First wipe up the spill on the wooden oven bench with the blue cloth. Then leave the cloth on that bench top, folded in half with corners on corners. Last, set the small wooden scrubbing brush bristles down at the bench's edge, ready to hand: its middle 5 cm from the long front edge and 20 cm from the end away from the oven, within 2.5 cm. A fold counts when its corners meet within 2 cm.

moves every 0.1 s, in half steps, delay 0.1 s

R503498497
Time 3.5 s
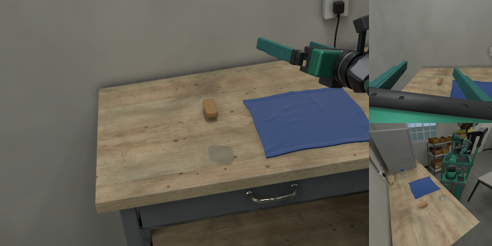C530 R545607514452508588584533543128e672594417

R501500501497500503500
R499502507493498510500
R495508517485498522500
R490514523476496532500
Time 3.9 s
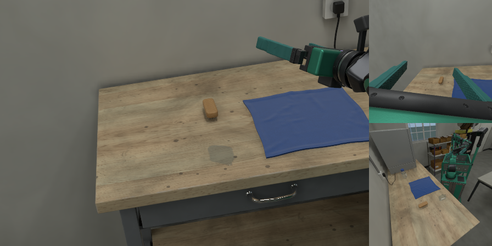C530 R544608516451509587581542541128e672594418

R483522536464496545500
R481528545456496557500
R477532552448496563500
R477534555443496565500
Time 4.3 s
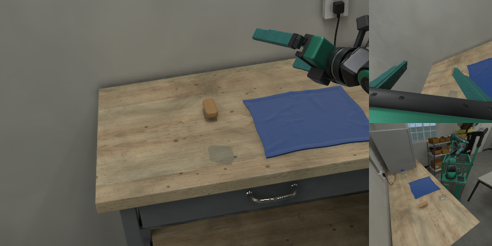C530 R539614525444515582557578525128e672591425

R477536558438498565500
R477538555436500564500
R477538555435502562500
R477538555433504561500
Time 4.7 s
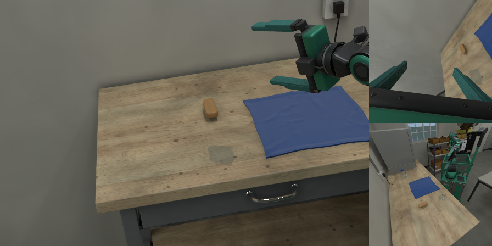C530 R534622537436522573515598484128e669587434

R477538555430506558500
R477538555429506557500e441458573
R477538552430506553500
R477540555427508553500
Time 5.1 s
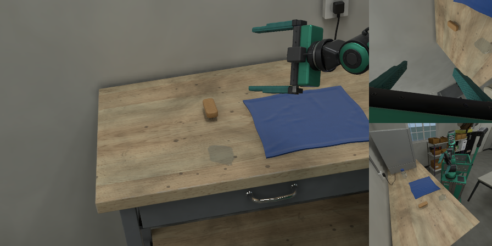C530 R529630548429529564476576439128e664582445

R477538552424510550500
R478540553424512547500
R478540553421514545500e393458573
R477540552421514542500
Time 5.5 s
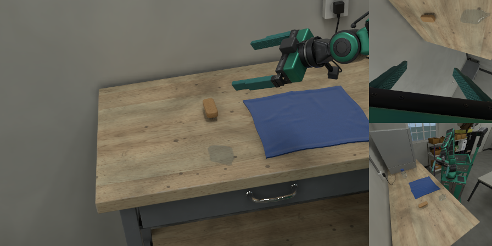C530 R524639560423535553452522415128e652576456

R482534543431512534500
R486528533443512527500
R488522527451510523500
R488518522456510522500
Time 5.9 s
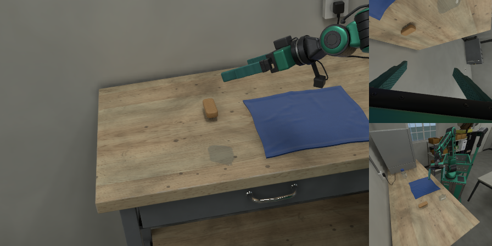C530 R520646569419539543445473421128e635572464

R488514519460508517500
R489512517462508514500e273496523
R488516519462508512500
R494520522461510513500
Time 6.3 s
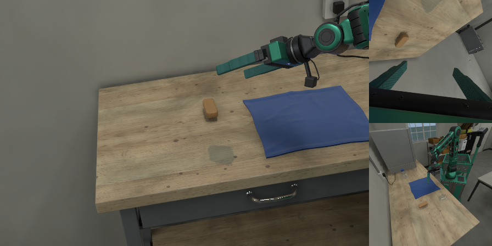C530 R517650574417542537445447436128e606570467

R489528530450514516500
R485534540434518521500
R481542548423520522500e365564626
R482544552419522521500e395570632
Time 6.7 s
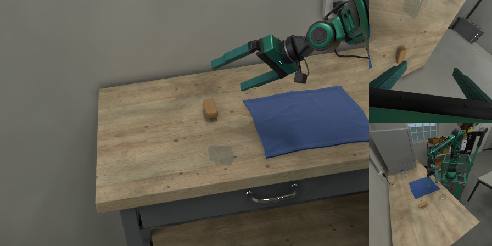C530 R514657582415546528447419472128e581577483

R481546550415524519500e438564630
R481542548414526517500e488552622
R481542550416526512500e518546617
R480542552415528509500e532550616
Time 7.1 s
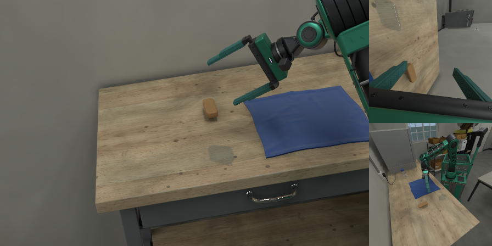C530 R510667592414549514457416533128e579585505

R481544550415528507500e538554616
R481542548415530504500e543560613
R482542549416530499500e549568612
R485538546421528498500e543576607
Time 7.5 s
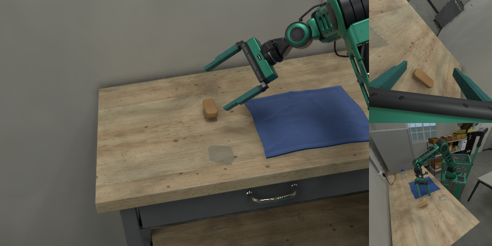C530 R505676602415552500471452583128e590595525

R488536540430526496500e531578596
R487530532442522496500e522574583
R490520523457518496500e511564565
R495514517470512497500
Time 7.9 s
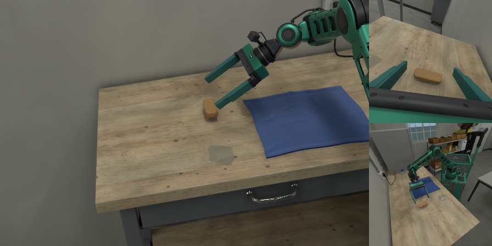C530 R503683610416553491485493599128e597606539

R497504506486506498500
R500502503
R500496497500500500500
hold
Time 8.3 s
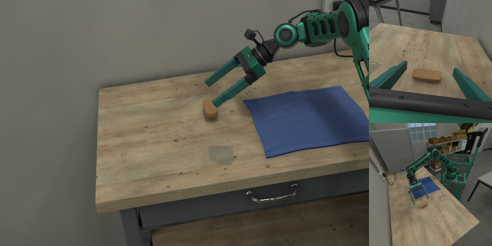C530 R502684611416553489487500599128e598608541

hold
hold
hold
R504498498
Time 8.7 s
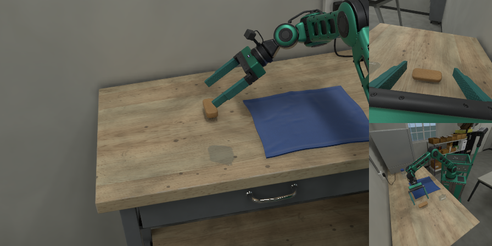C530 R502684611416553489487500599128e598608541

R506496497
hold
hold
hold
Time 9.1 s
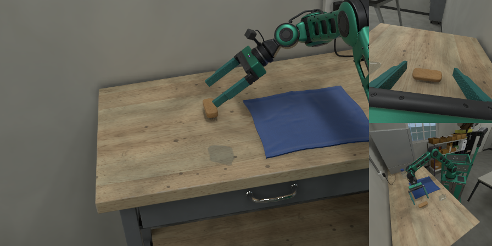C530 R502684611416553489487500599128e598608541

R498508496
R494518492500500503500
R490534491
R488542489500500503500
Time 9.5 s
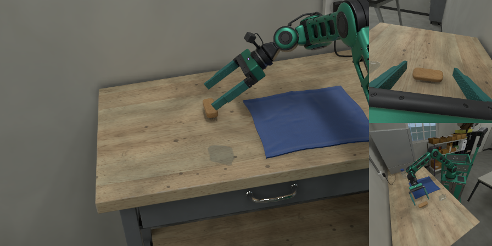C530 R501687610415552489487500599128e597609541

R487544491
R490540493
R493528496
R497518497
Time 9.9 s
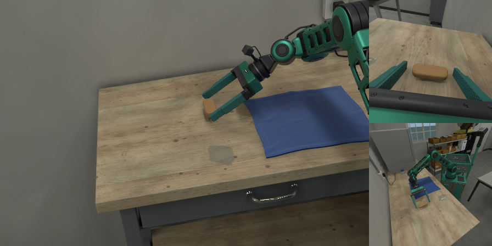C530 R498696609415551489487500599128e595611544

hold
hold
R503498497
R503498497500500500460
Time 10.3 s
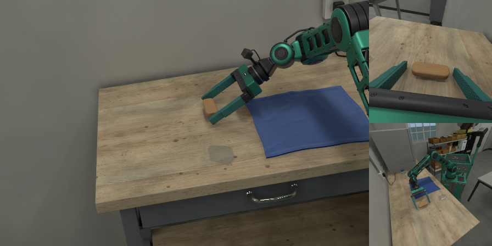C530 R498697609415552489487500599128e595612544

R503498497500500500460
R501496499500500500460
R501498499
R501498499500500500471
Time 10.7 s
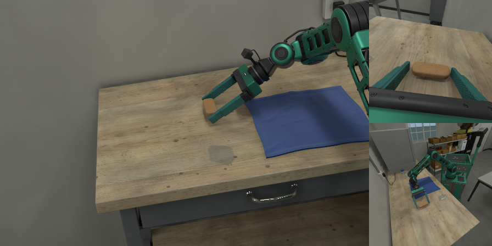C530 R498697609415552489487500599094e595612544

hold
hold
hold
hold
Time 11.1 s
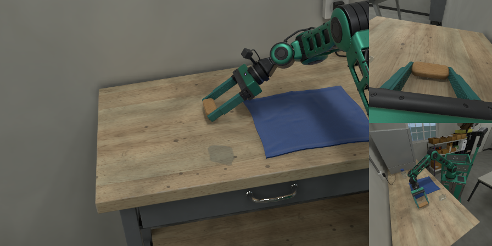C530 R498697609415552489487500599094e595612544

hold
R503490497
R500482494
R491468486
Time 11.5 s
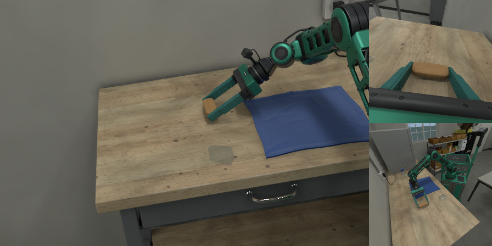C530 R498695609415552489487500599094e595611543

R479464475
R466468458
R454480444
R443490435e449492478
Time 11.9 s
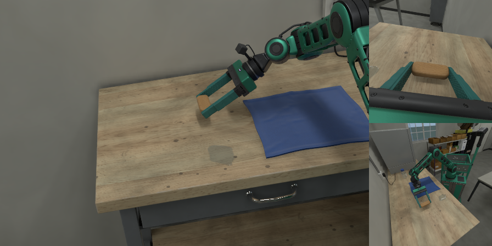C530 R491690601415552489487500599094e592605537

R439494431
R434498426
R436496428
R434498426
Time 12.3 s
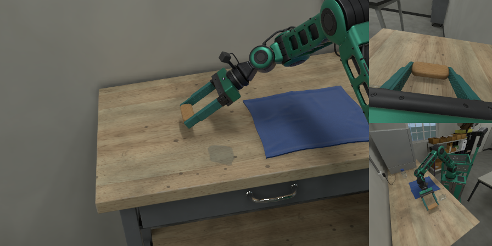C530 R477690587415552489487500599094e585599529

R437496429
R437498429
R440498429
R451506441
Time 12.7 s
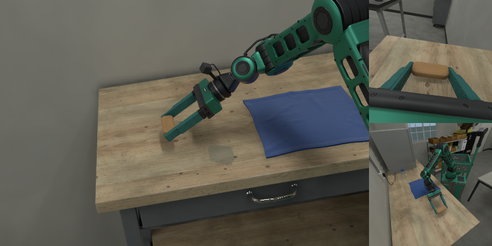C530 R464690573415552489487500599094e579595521

R463514455
R477524471
R488528484e464532521
R497524492e467532524
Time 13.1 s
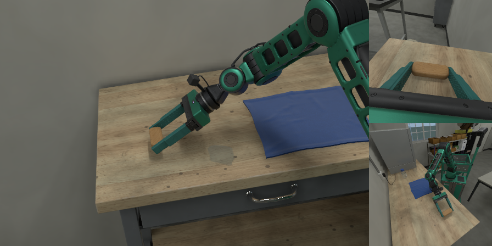C530 R458695566415552489487500599094e575596520

R500516494500500500534
R503506497
R501502499
hold
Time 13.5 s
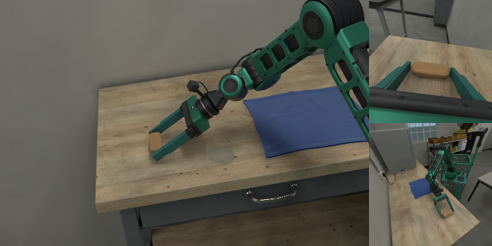C530 R458697566415552489487500599128e574597520

hold
hold
R504488498
R507478498
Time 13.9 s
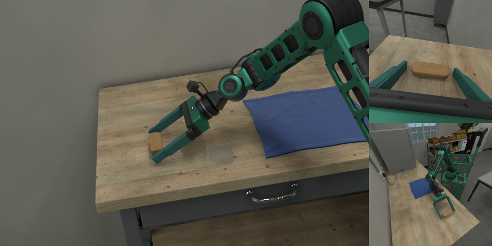C530 R458697566415552489487500599128e574597520

R517464499
R530454503
R553448505
R572452507
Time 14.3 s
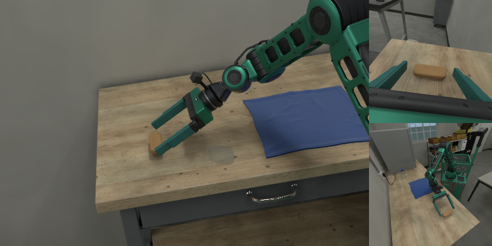C530 R463689566415552489487500599128e579592516

R595458511
R607468514
R617476517
R620482517
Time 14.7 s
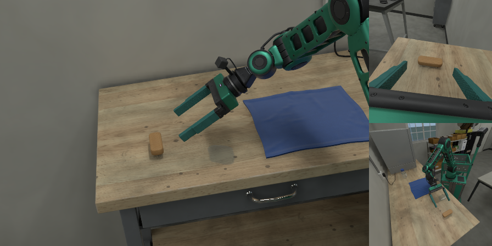C530 R484682569415552490488500599128e590587513

R618490516499500499500
R621496516500500497500
R621504516500500494500
R623508517500500494500
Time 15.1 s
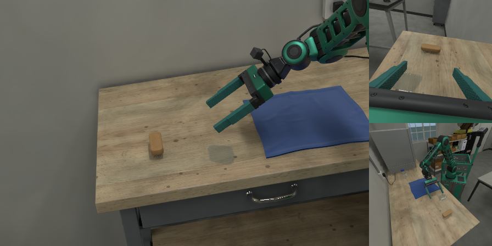C530 R508681573416553491489500599128e600584512

R621508516500500494500
R618508516
R607508514500500497500
R595510514498502496500
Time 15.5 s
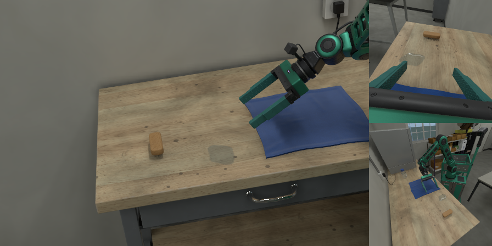C530 R532683576417555491490500599128e608584513

R567504507
R544502505500500497500e514512521
R521500500e508512518
hold
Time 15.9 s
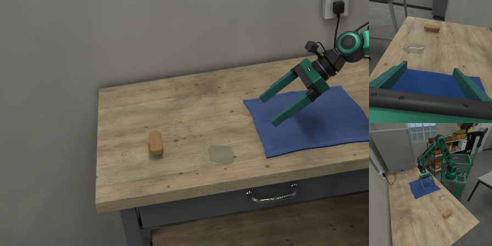C530 R542684577418557492490500600128e613584513

R501498499
hold
R501500499
R497510497
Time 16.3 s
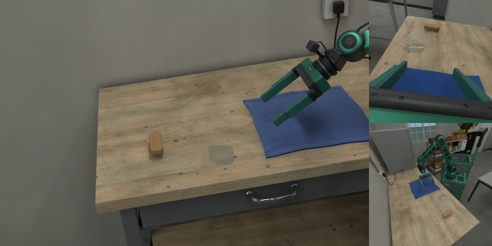C530 R542684577418557492490500599128e613584513

R491522498
R484540496
R479554497
R480556495
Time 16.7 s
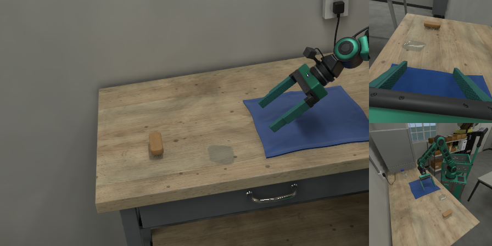C530 R538692577418557491490500599128e611587517

R486544498
R494528497
R497516497
R501506499
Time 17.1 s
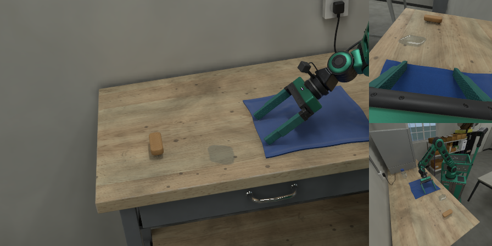C530 R536698577418557492490500599128e610589521

hold
hold
R494506495
R485506492
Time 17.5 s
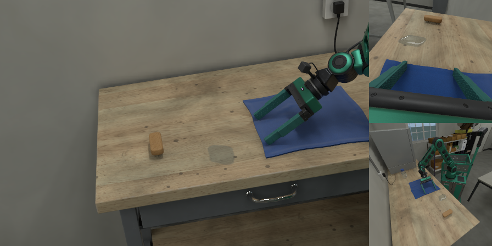C530 R536698577418556492490500600128e610589521

R468504484
R454504479
R442504474
R438504473
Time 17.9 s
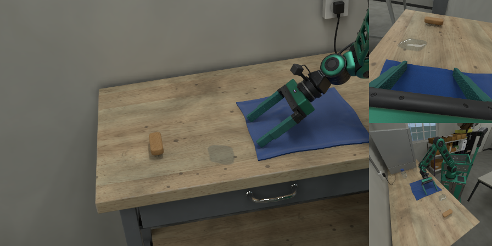C530 R528698574418557492490500599128e606588519

R435504473
R432504473
R432504476
R431504480500500500500
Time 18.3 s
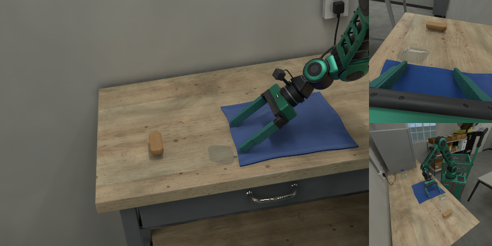C530 R514698569418557492490500599128e601587516

R434504486
R431504486499500501500
R430504488500500503500
R430504488
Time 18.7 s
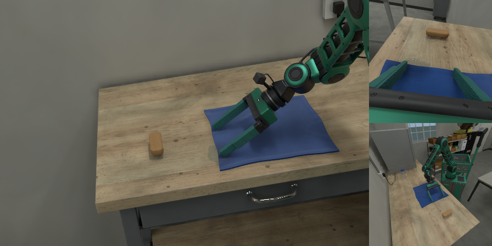C530 R501698567417555491490500599128e595588516

R434504489
R439504490499500501500
R453504492
R469504493
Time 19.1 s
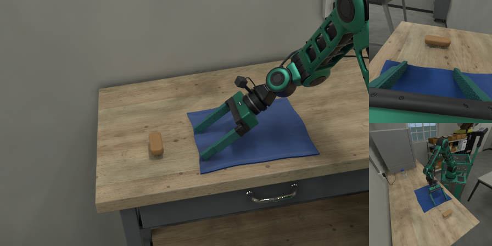C530 R489698565416554491489500599128e590589517

R486504495500502500500
R493504496
hold
hold
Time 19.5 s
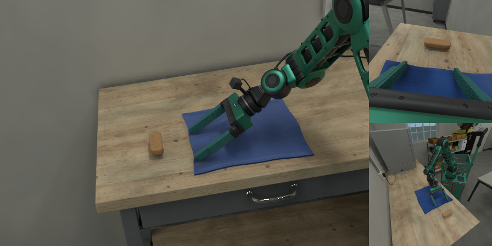C530 R487698565416554491490500599128e590589517

R499498499
R500492494500500500490
R502486480501500499490
R504478463501498499490
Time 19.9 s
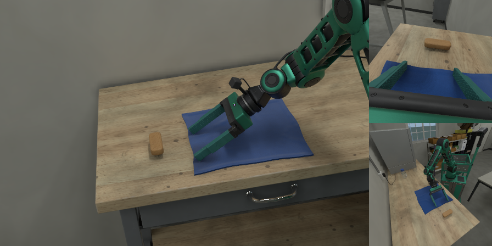C530 R487697563416554491490500599128e590588515

R506480437500498497500
R508488418500498497500
R507492403500496497460
R506494408500496497460
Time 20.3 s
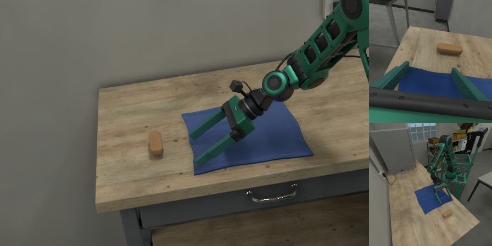C530 R488694548417555490488500599118e592582505

R505496432500498497460
R504496452
R503496476
R504498490500498500460
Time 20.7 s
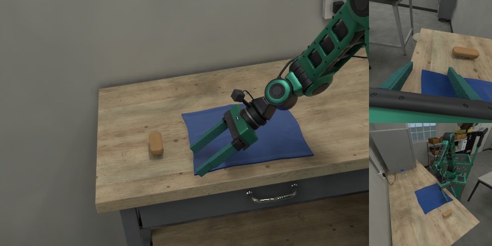C530 R488694537418556490487500599078e593579498

R504498498500498500460
R503498500500500500460
R503498500500500500460
R501498499500500500468
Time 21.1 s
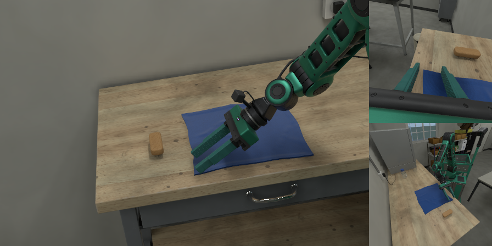C530 R488694537418557489487500599038e593579498

hold
hold
hold
R503502500
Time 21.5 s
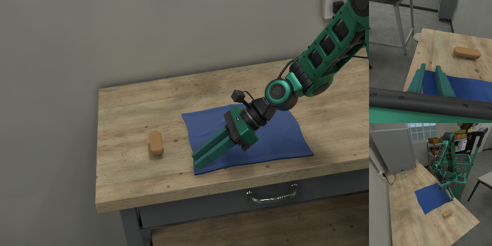C530 R488694537418557489487500599028e593579498

R503510500
R503516500
R501518499
R501514499
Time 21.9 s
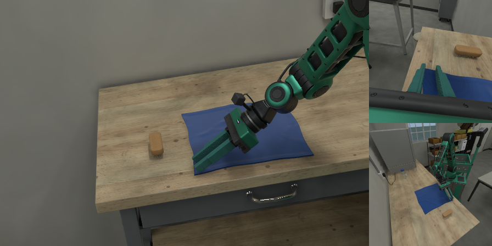C530 R488697537418557489487500599028e591580501

R501508499
R503504503
R502504504499500499490
R500504508499500499490
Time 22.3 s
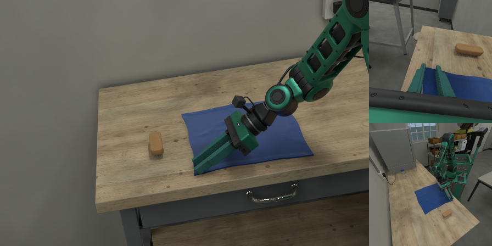C530 R488698538418556489487500599028e591581502

R501504511501500499490
R502504510501500499492
R502504510501500499491
R502504507499500499495
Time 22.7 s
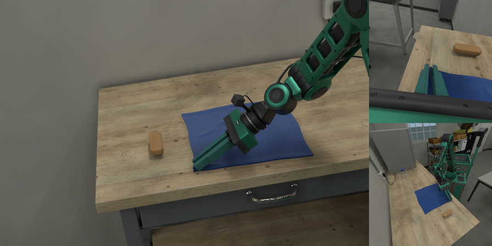C530 R488698540418556489486500599008e591581503

hold
hold
R503504503501502499500
hold
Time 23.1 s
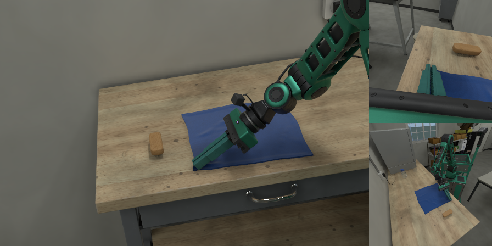C530 R488698540418556488486500599004e591582504

hold
R502492507
R501478511501502499500
R500456521500506500500
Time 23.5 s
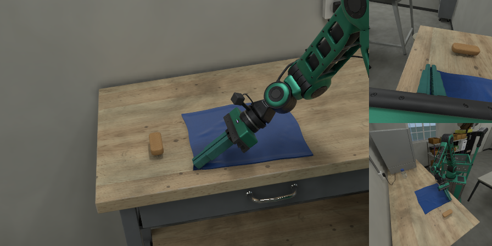C530 R488697541418556489487500599004e591581503

R499436531500508500500
R496428545500510500500
R494428557501514501500
R492438571500518503500
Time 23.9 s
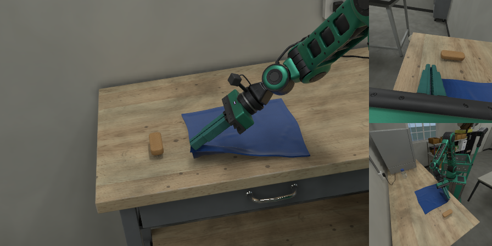C530 R487684550418556495494500600004e594578496

R491446578500520503500
R490460585500520503500
R490470588502522504500
R490484597502524504500
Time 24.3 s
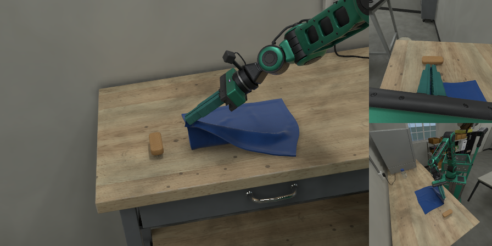C530 R484675568417555507508501600004e594578498

R490494594502524504500
R489508593502524504500
R488522590502524504500
R491536584501522501500
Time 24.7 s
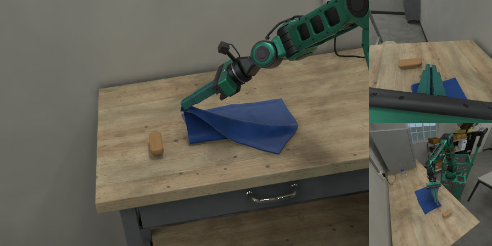C530 R482677587418553520524501597004e591582505

R493546575501520501500
R496556564503518503500
R498560550503514503500
R500552533501510501500
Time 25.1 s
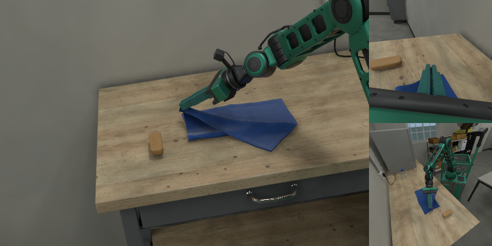C530 R480688600420552530535500594004e586588514

R501544520
R501528511500504500500
R502518507500502500512
R505504507
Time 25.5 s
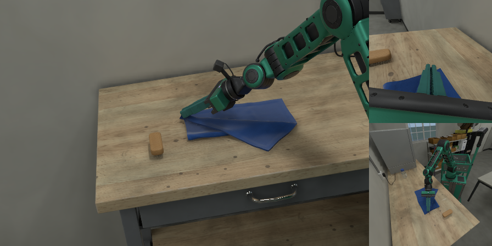C530 R480695604421552532538500593004e584591518

R508502512500502500534
R509498517
R509498517e480524525
R509498511
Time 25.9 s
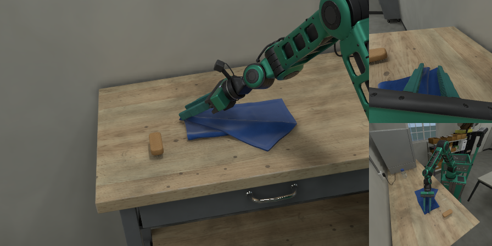C530 R481695607421552533539500592038e583593519

hold
hold
R501496499
hold
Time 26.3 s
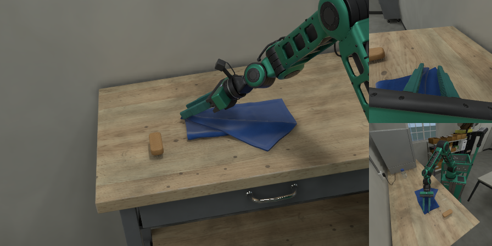C530 R481695608421552533539500592038e583593520

hold
hold
hold
R501496499
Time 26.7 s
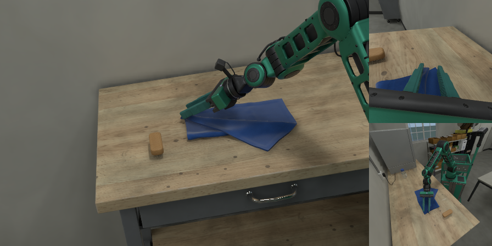C530 R481695607421552533539500592038e583593519

hold
hold
hold
R503490500
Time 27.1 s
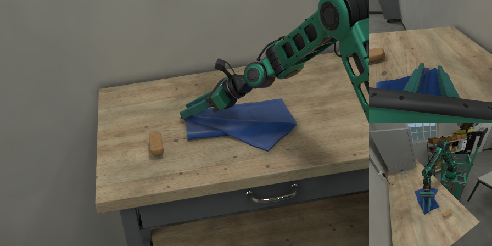C530 R481695607421552533539500592038e583593519

R507482498
R514470494501498501500
R523464486500498500505
R538458473500496500500
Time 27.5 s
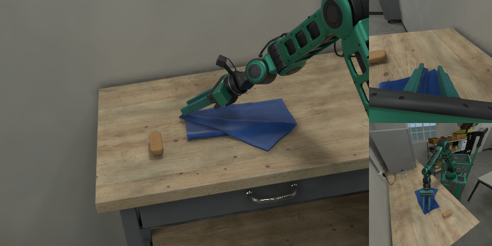C530 R484690607421552532538500593038e586590517

R550456457500494500511
R565460443500492500500
R572464433500492500515
R576468429500492500500
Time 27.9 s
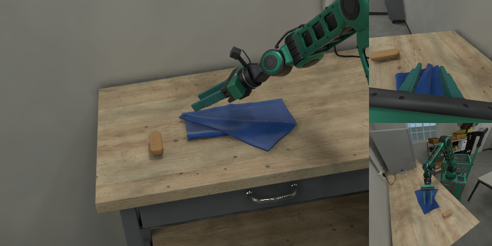C530 R495682596419551529534500594055e594583507

R576474426499490499503
R579480423
R579490426498494496500
R580500424498496496500
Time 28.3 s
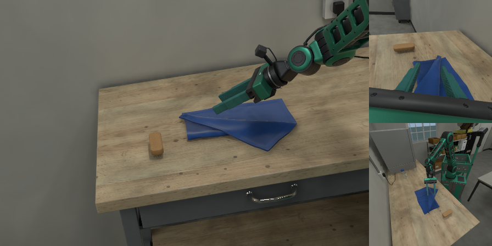C530 R511679581419552526530500595058e602576495

R582510426497496494500
R582516428495498493500
R580518430497498492500
R572516436497498492500
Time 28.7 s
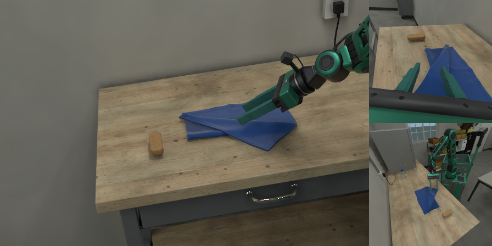C530 R527681567421556524529500596058e608572483

R560514446
R544510461498498496500
R530506476498498496500
R515502487
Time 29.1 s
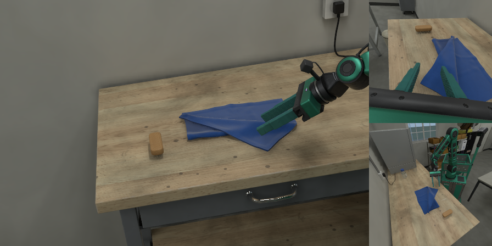C530 R536684558422559523528500596058e611571477

R508500494
hold
hold
hold
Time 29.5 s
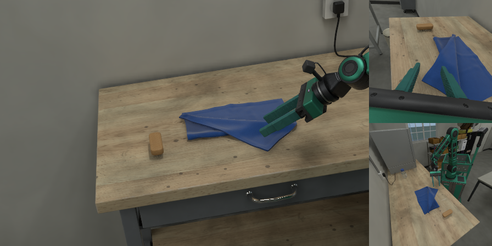C530 R536684558423559522528500596058e611571477

hold
hold
R504500498
hold
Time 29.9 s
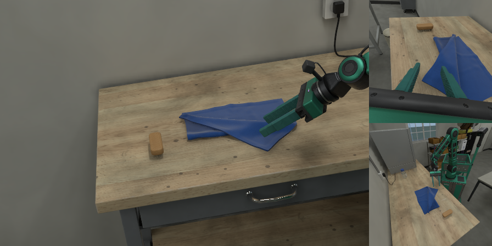C530 R536684558423559522528500596058e611571477

hold
hold
R503504500500502500470
R504510498
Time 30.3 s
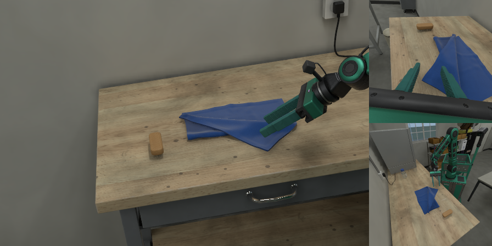C530 R537685558423559523528500596058e611571477

R506522500500504500500
R507532501500506500500
R508540500500506500500
R507540498500506500500
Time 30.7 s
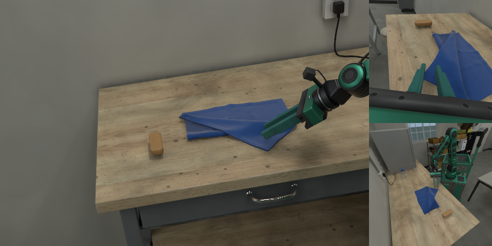C530 R537691558424559525531500595028e610572481

R507536498
R504532498500504500500
R506524500
R503514500
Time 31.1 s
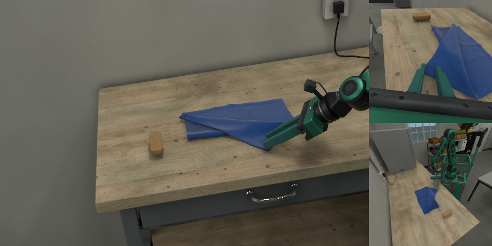C530 R538698558424559527534500594028e609573488

R504506501
R506504505500500500490
R506504508500500500490
R508504510499500499490
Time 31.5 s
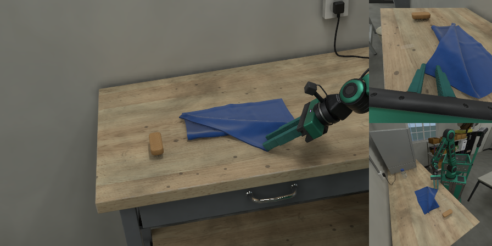C530 R538698559424558528534500594018e609574489

R506504508499500499493
R508504510500500497491
R506504505500500497495
R504504504
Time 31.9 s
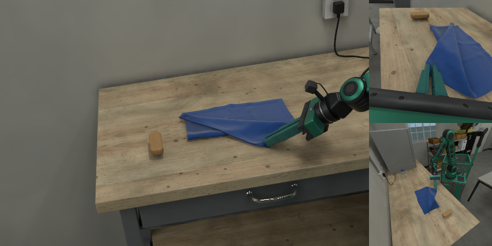C530 R538698560424559527533500594004e609574490

hold
hold
R504504501
hold
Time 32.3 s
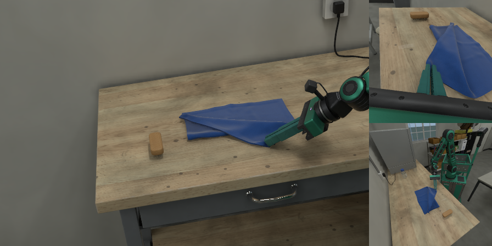C530 R539698561424559527533500594004e609574490

R504502501
R504490504
R506474508500498500500
R509450517500494500500
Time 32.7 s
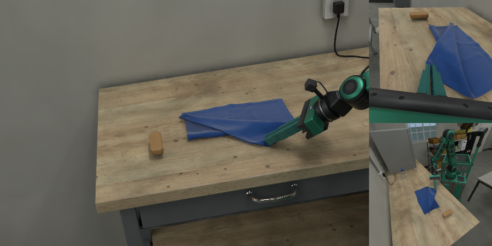C530 R539696561424559527533500594004e609574489

R513432528500490500500
R515422543501486501500
R518428557500482503500
R521442568500476503500
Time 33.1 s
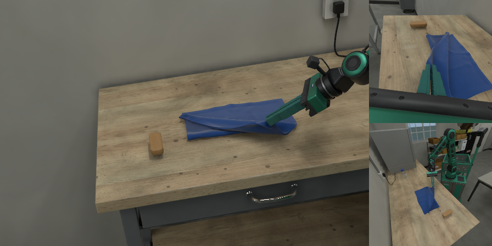C530 R541682570421559520524500597004e611573487

R525454577500474503500
R525468582500470506500
R525482582500470506500e519566642
R528500588500470506500e543582648
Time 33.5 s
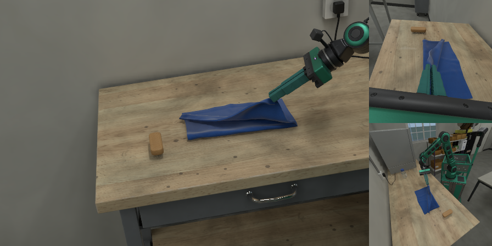C530 R546675586418558503504500600004e614582508

R525508582500470506500e564594643
R526526584500472506500e579610642
R523536575500474506500e579622632
R521552566500478506500e569626614
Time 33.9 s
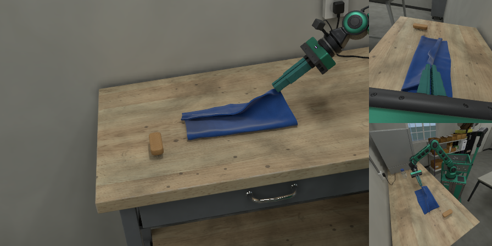C530 R551680603418556486484501599004e630600533

R518560552500482503500e552618597
R511558532500488503500e533594571
R507550520501494501500e516568547
R503536508501498501500
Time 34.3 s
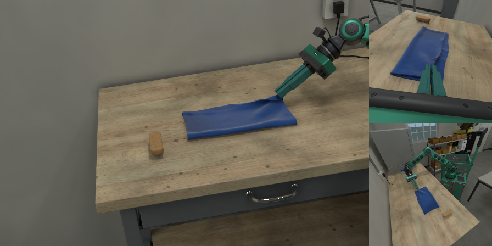C530 R553692611419554478474500597004e641617545

R502524504500498500512
R500508506500500500500
R499502513500500500534
R498498517
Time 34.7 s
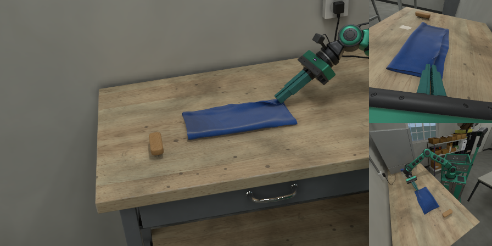C530 R553695613419554478474500596022e641621548

R497498519500500500522
R496494513
R496492513500500500506
R498482514
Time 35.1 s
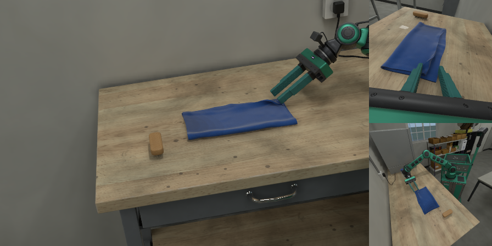C530 R552694617419554478474501596050e641624550

R498470517501500501506
R498456514
R499452507
R500466503
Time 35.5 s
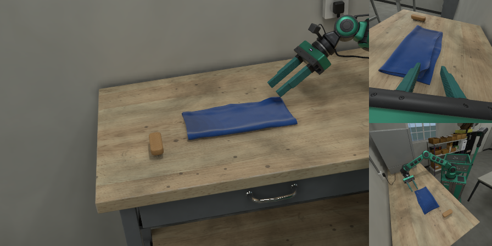C530 R551687620419554478473500596056e642626551

R503484500
hold
R501496496500500500500
R500498497500500500505
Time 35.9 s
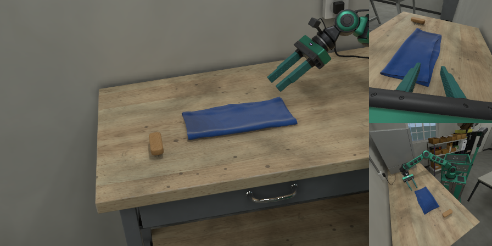C530 R551685620419554478474500596056e643626551

R491496492
R478494485500500500519
R458488472
R442486463500500500527
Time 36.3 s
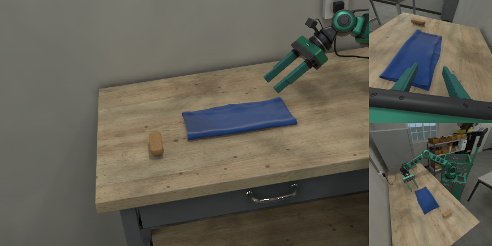C530 R547685617419554478474500596075e640623549

R423480451
R413478444500500500519
R407474442
R405476441501502499511e423460481
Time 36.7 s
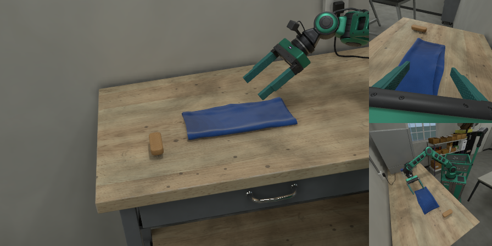C530 R529681607419554477473501596114e630611543

R407482442
R404488439501504501503
R410498442500506500500
R407502439500506500500
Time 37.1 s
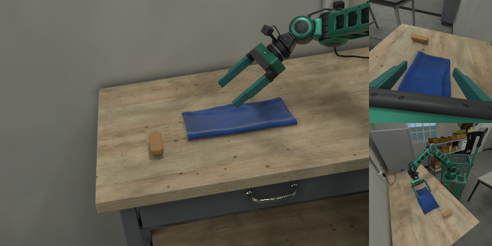C530 R509679595418554479476500597128e618601535

R408508440500506500500
R408512440500508500500
R405510438501508501500
R408512440501508501500
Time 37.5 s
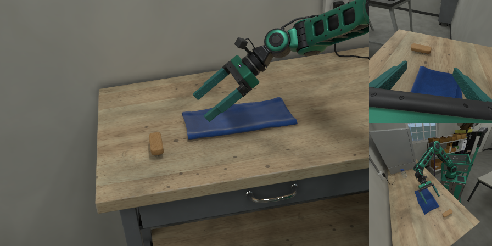C530 R489681583417554483480500598128e608596529

R405512438500508500500
R407512439500508500500
R417508446500506500500
R431506454501506501500
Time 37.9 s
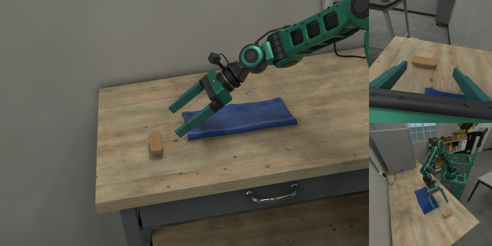C530 R470684571417554487485501599128e598593525

R453504468
R471502479500504500500
R487500491
hold
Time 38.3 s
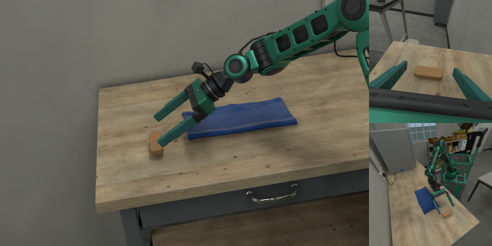C530 R463685566416553489488501599128e594593524

hold
R499504499
R493514499
R486528498
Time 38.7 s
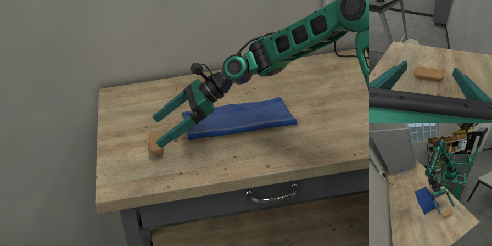C530 R462687566416553489488500599128e593594525

R484536496
R484538496503500500500
R490534496
R494524497
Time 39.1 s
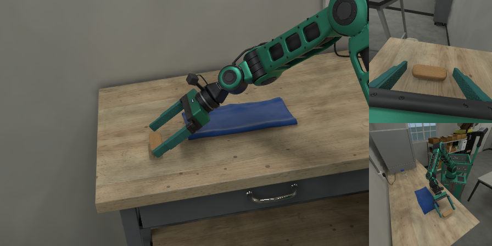C530 R458694566416554490487499599128e590597528

R499516499
hold
R501500499
hold
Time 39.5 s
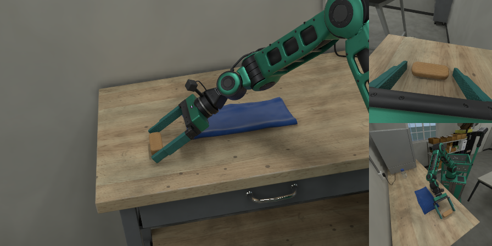C530 R458697566416554490487499599128e589598529

R503498500500500500460
R504498498500500500460
R501498499500500500460
R501496499
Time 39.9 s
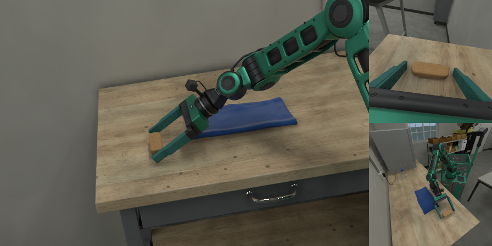C530 R458697566416554490488499599098e589598529

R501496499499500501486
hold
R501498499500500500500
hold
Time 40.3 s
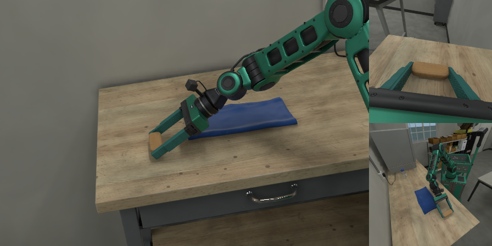C530 R458697566416553490488500599094e589599529

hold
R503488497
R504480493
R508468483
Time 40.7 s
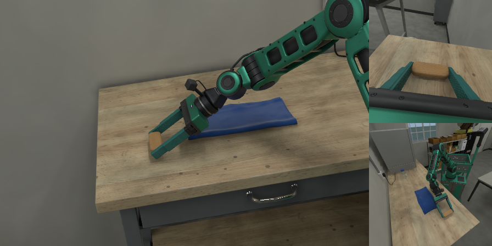C530 R458695565416554490487500599094e589598528

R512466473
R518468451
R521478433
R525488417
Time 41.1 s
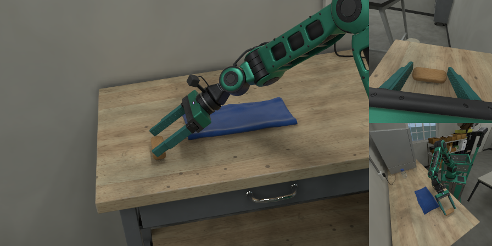C530 R461690556416554490488500599096e592591521

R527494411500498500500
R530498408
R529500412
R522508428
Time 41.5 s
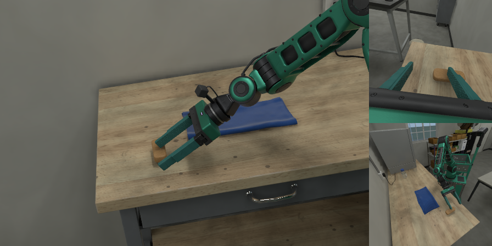C530 R466690538416553490487499599095e594584510

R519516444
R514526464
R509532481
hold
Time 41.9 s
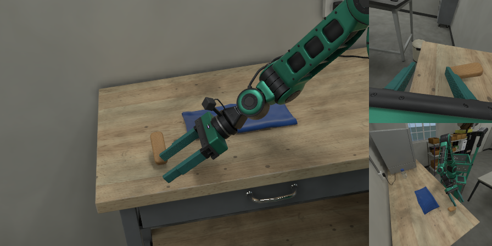C530 R468694530416553490487499599084e594583508

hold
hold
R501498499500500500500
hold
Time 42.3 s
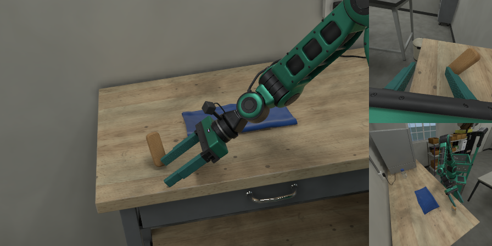C530 R468695530416553489487499599084e594583508

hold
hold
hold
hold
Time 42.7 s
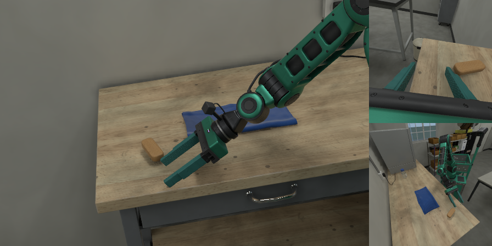C530 R468695530416553489487499599084e594583509

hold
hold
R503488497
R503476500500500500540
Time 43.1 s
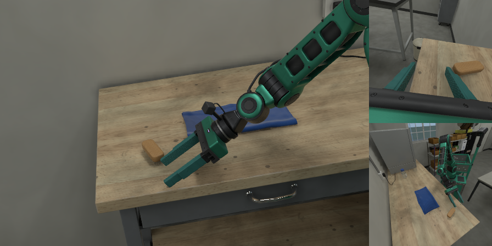C530 R468695530416554489487500599084e594583508

R500462506500498500540
R498458517500494500540
R493462537500488500540
R487472559500480500521
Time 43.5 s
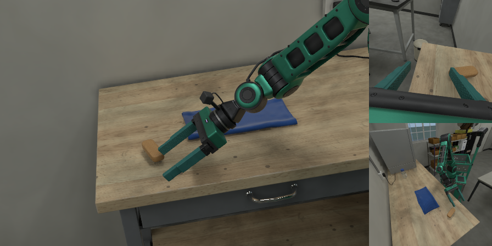C530 R467687534417554486483499599124e595582507

R481484577499476501500
R479492579499474501500
R481496580500474500500
R482496573500476500500
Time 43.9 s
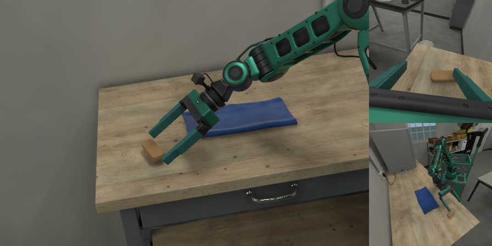C530 R463685550421554471466500594128e593594524

R488496557499482501500
R495496536500488503500
R498494517
hold
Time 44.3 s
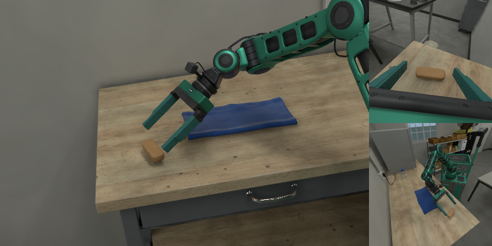C530 R461685559424554463456500590128e591603534

R500496497500500500500
hold
hold
hold
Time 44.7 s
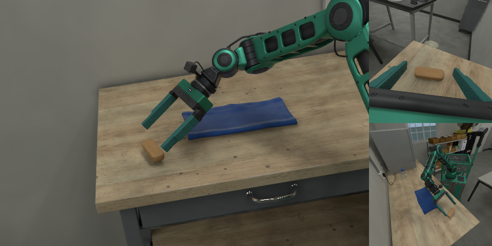C530 R461685559424554463456500590128e591603535

hold
R500504497
R494514495
R488528492
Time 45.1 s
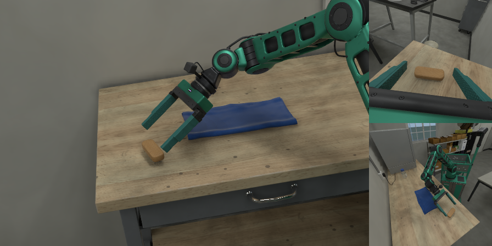C530 R460687558424554463456500590128e590603535

R484536491
R487538491
R491534492
R496524496
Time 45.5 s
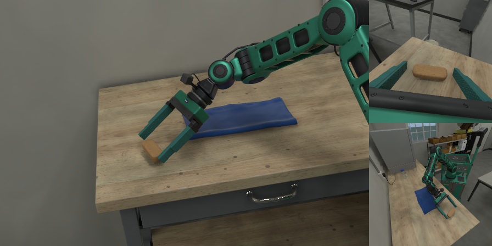C530 R457695557424554463456500590128e587607537

R498514496
R500504497
hold
R501498499
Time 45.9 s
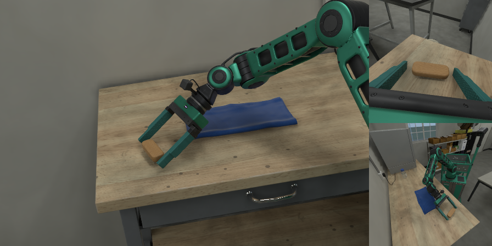C530 R456697557424554463456500590128e586608538

R501498499500502500460
R501498499500502500460
R503496497500500500460
R503496500501500501465
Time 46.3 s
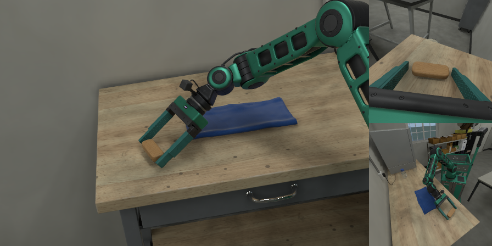C530 R456697556424554464457500590094e586607537

hold
R501498499500500500500
hold
hold
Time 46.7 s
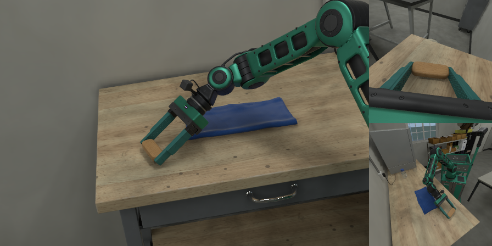C530 R456697557424554464457500590094e586607538

R503488497
R505478494
R511466483500504500500
R516462468500508500500
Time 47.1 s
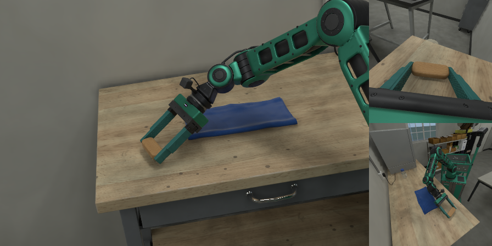C530 R457694555424554464458500591094e587605535

R523468448500516500500
R531480434500524500500
R538490420501528501500
R540498420500528500500
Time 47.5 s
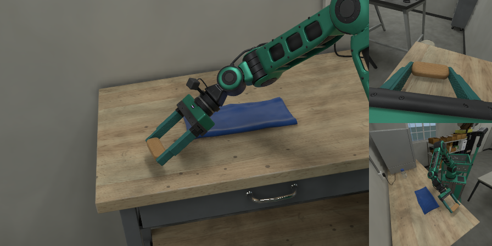C530 R462690543419553476472500596094e592591520

R536506428500526500500
R529514445501520499500
R519524461
R510530480499504499500
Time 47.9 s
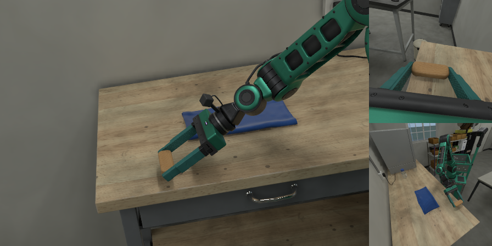C530 R468693531416554489486499599094e594583508

R505526491
R504516493500500500500
R503506497
hold
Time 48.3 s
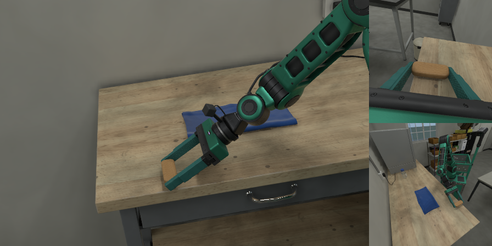C530 R468697530416554489487500599094e593584510

hold
R503498500500500500534
hold
hold
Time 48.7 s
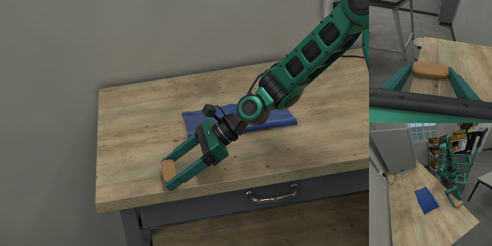C530 R468697530416554489487500599109e593584510

hold
hold
hold
R503492497
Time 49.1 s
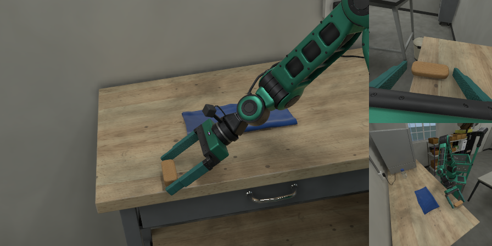C530 R468697530416554489487500599128e593584510

R504484498
R510468501
R516450504
R523432505
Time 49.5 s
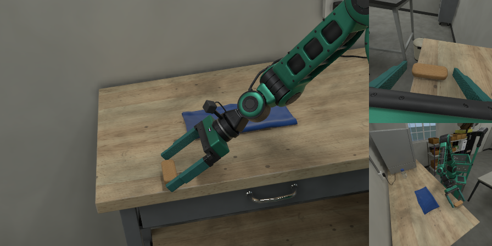C530 R470692530416554489487500599128e595582505

R529424507
R533420511
R535420515
R532430516
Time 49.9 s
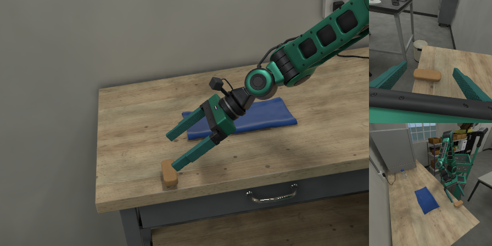C530 R476676533416554489487500599128e601576493

R525452512
R516470506
R507486501
hold
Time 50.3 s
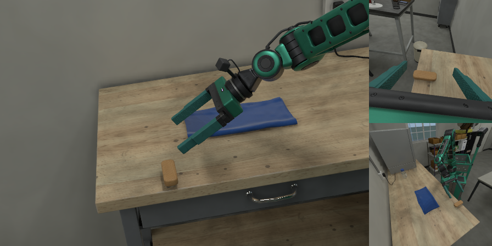C530 R479669534416554489487500599128e604574489

hold
hold
hold
hold
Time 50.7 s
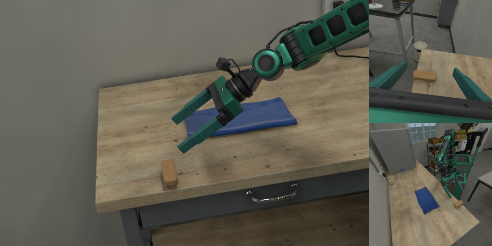C530 R479669534416554489487500599128e604574489

hold
hold
hold
hold
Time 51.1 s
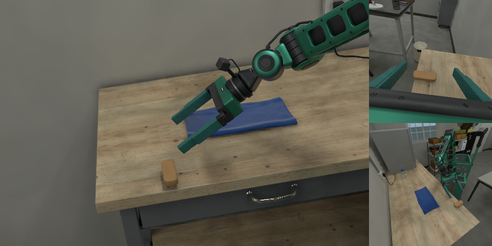C530 R479669534416554489487500599128e604574489

hold
hold
hold
hold
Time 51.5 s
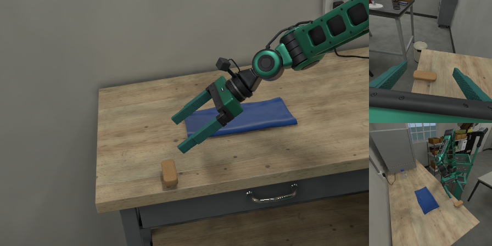C530 R479669534416554489487500599128e604574489

hold
hold
hold
hold
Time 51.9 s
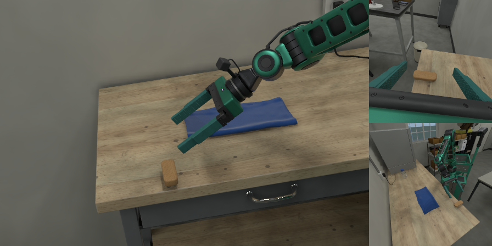C530 R479669534416554489487500599128e604574489

done
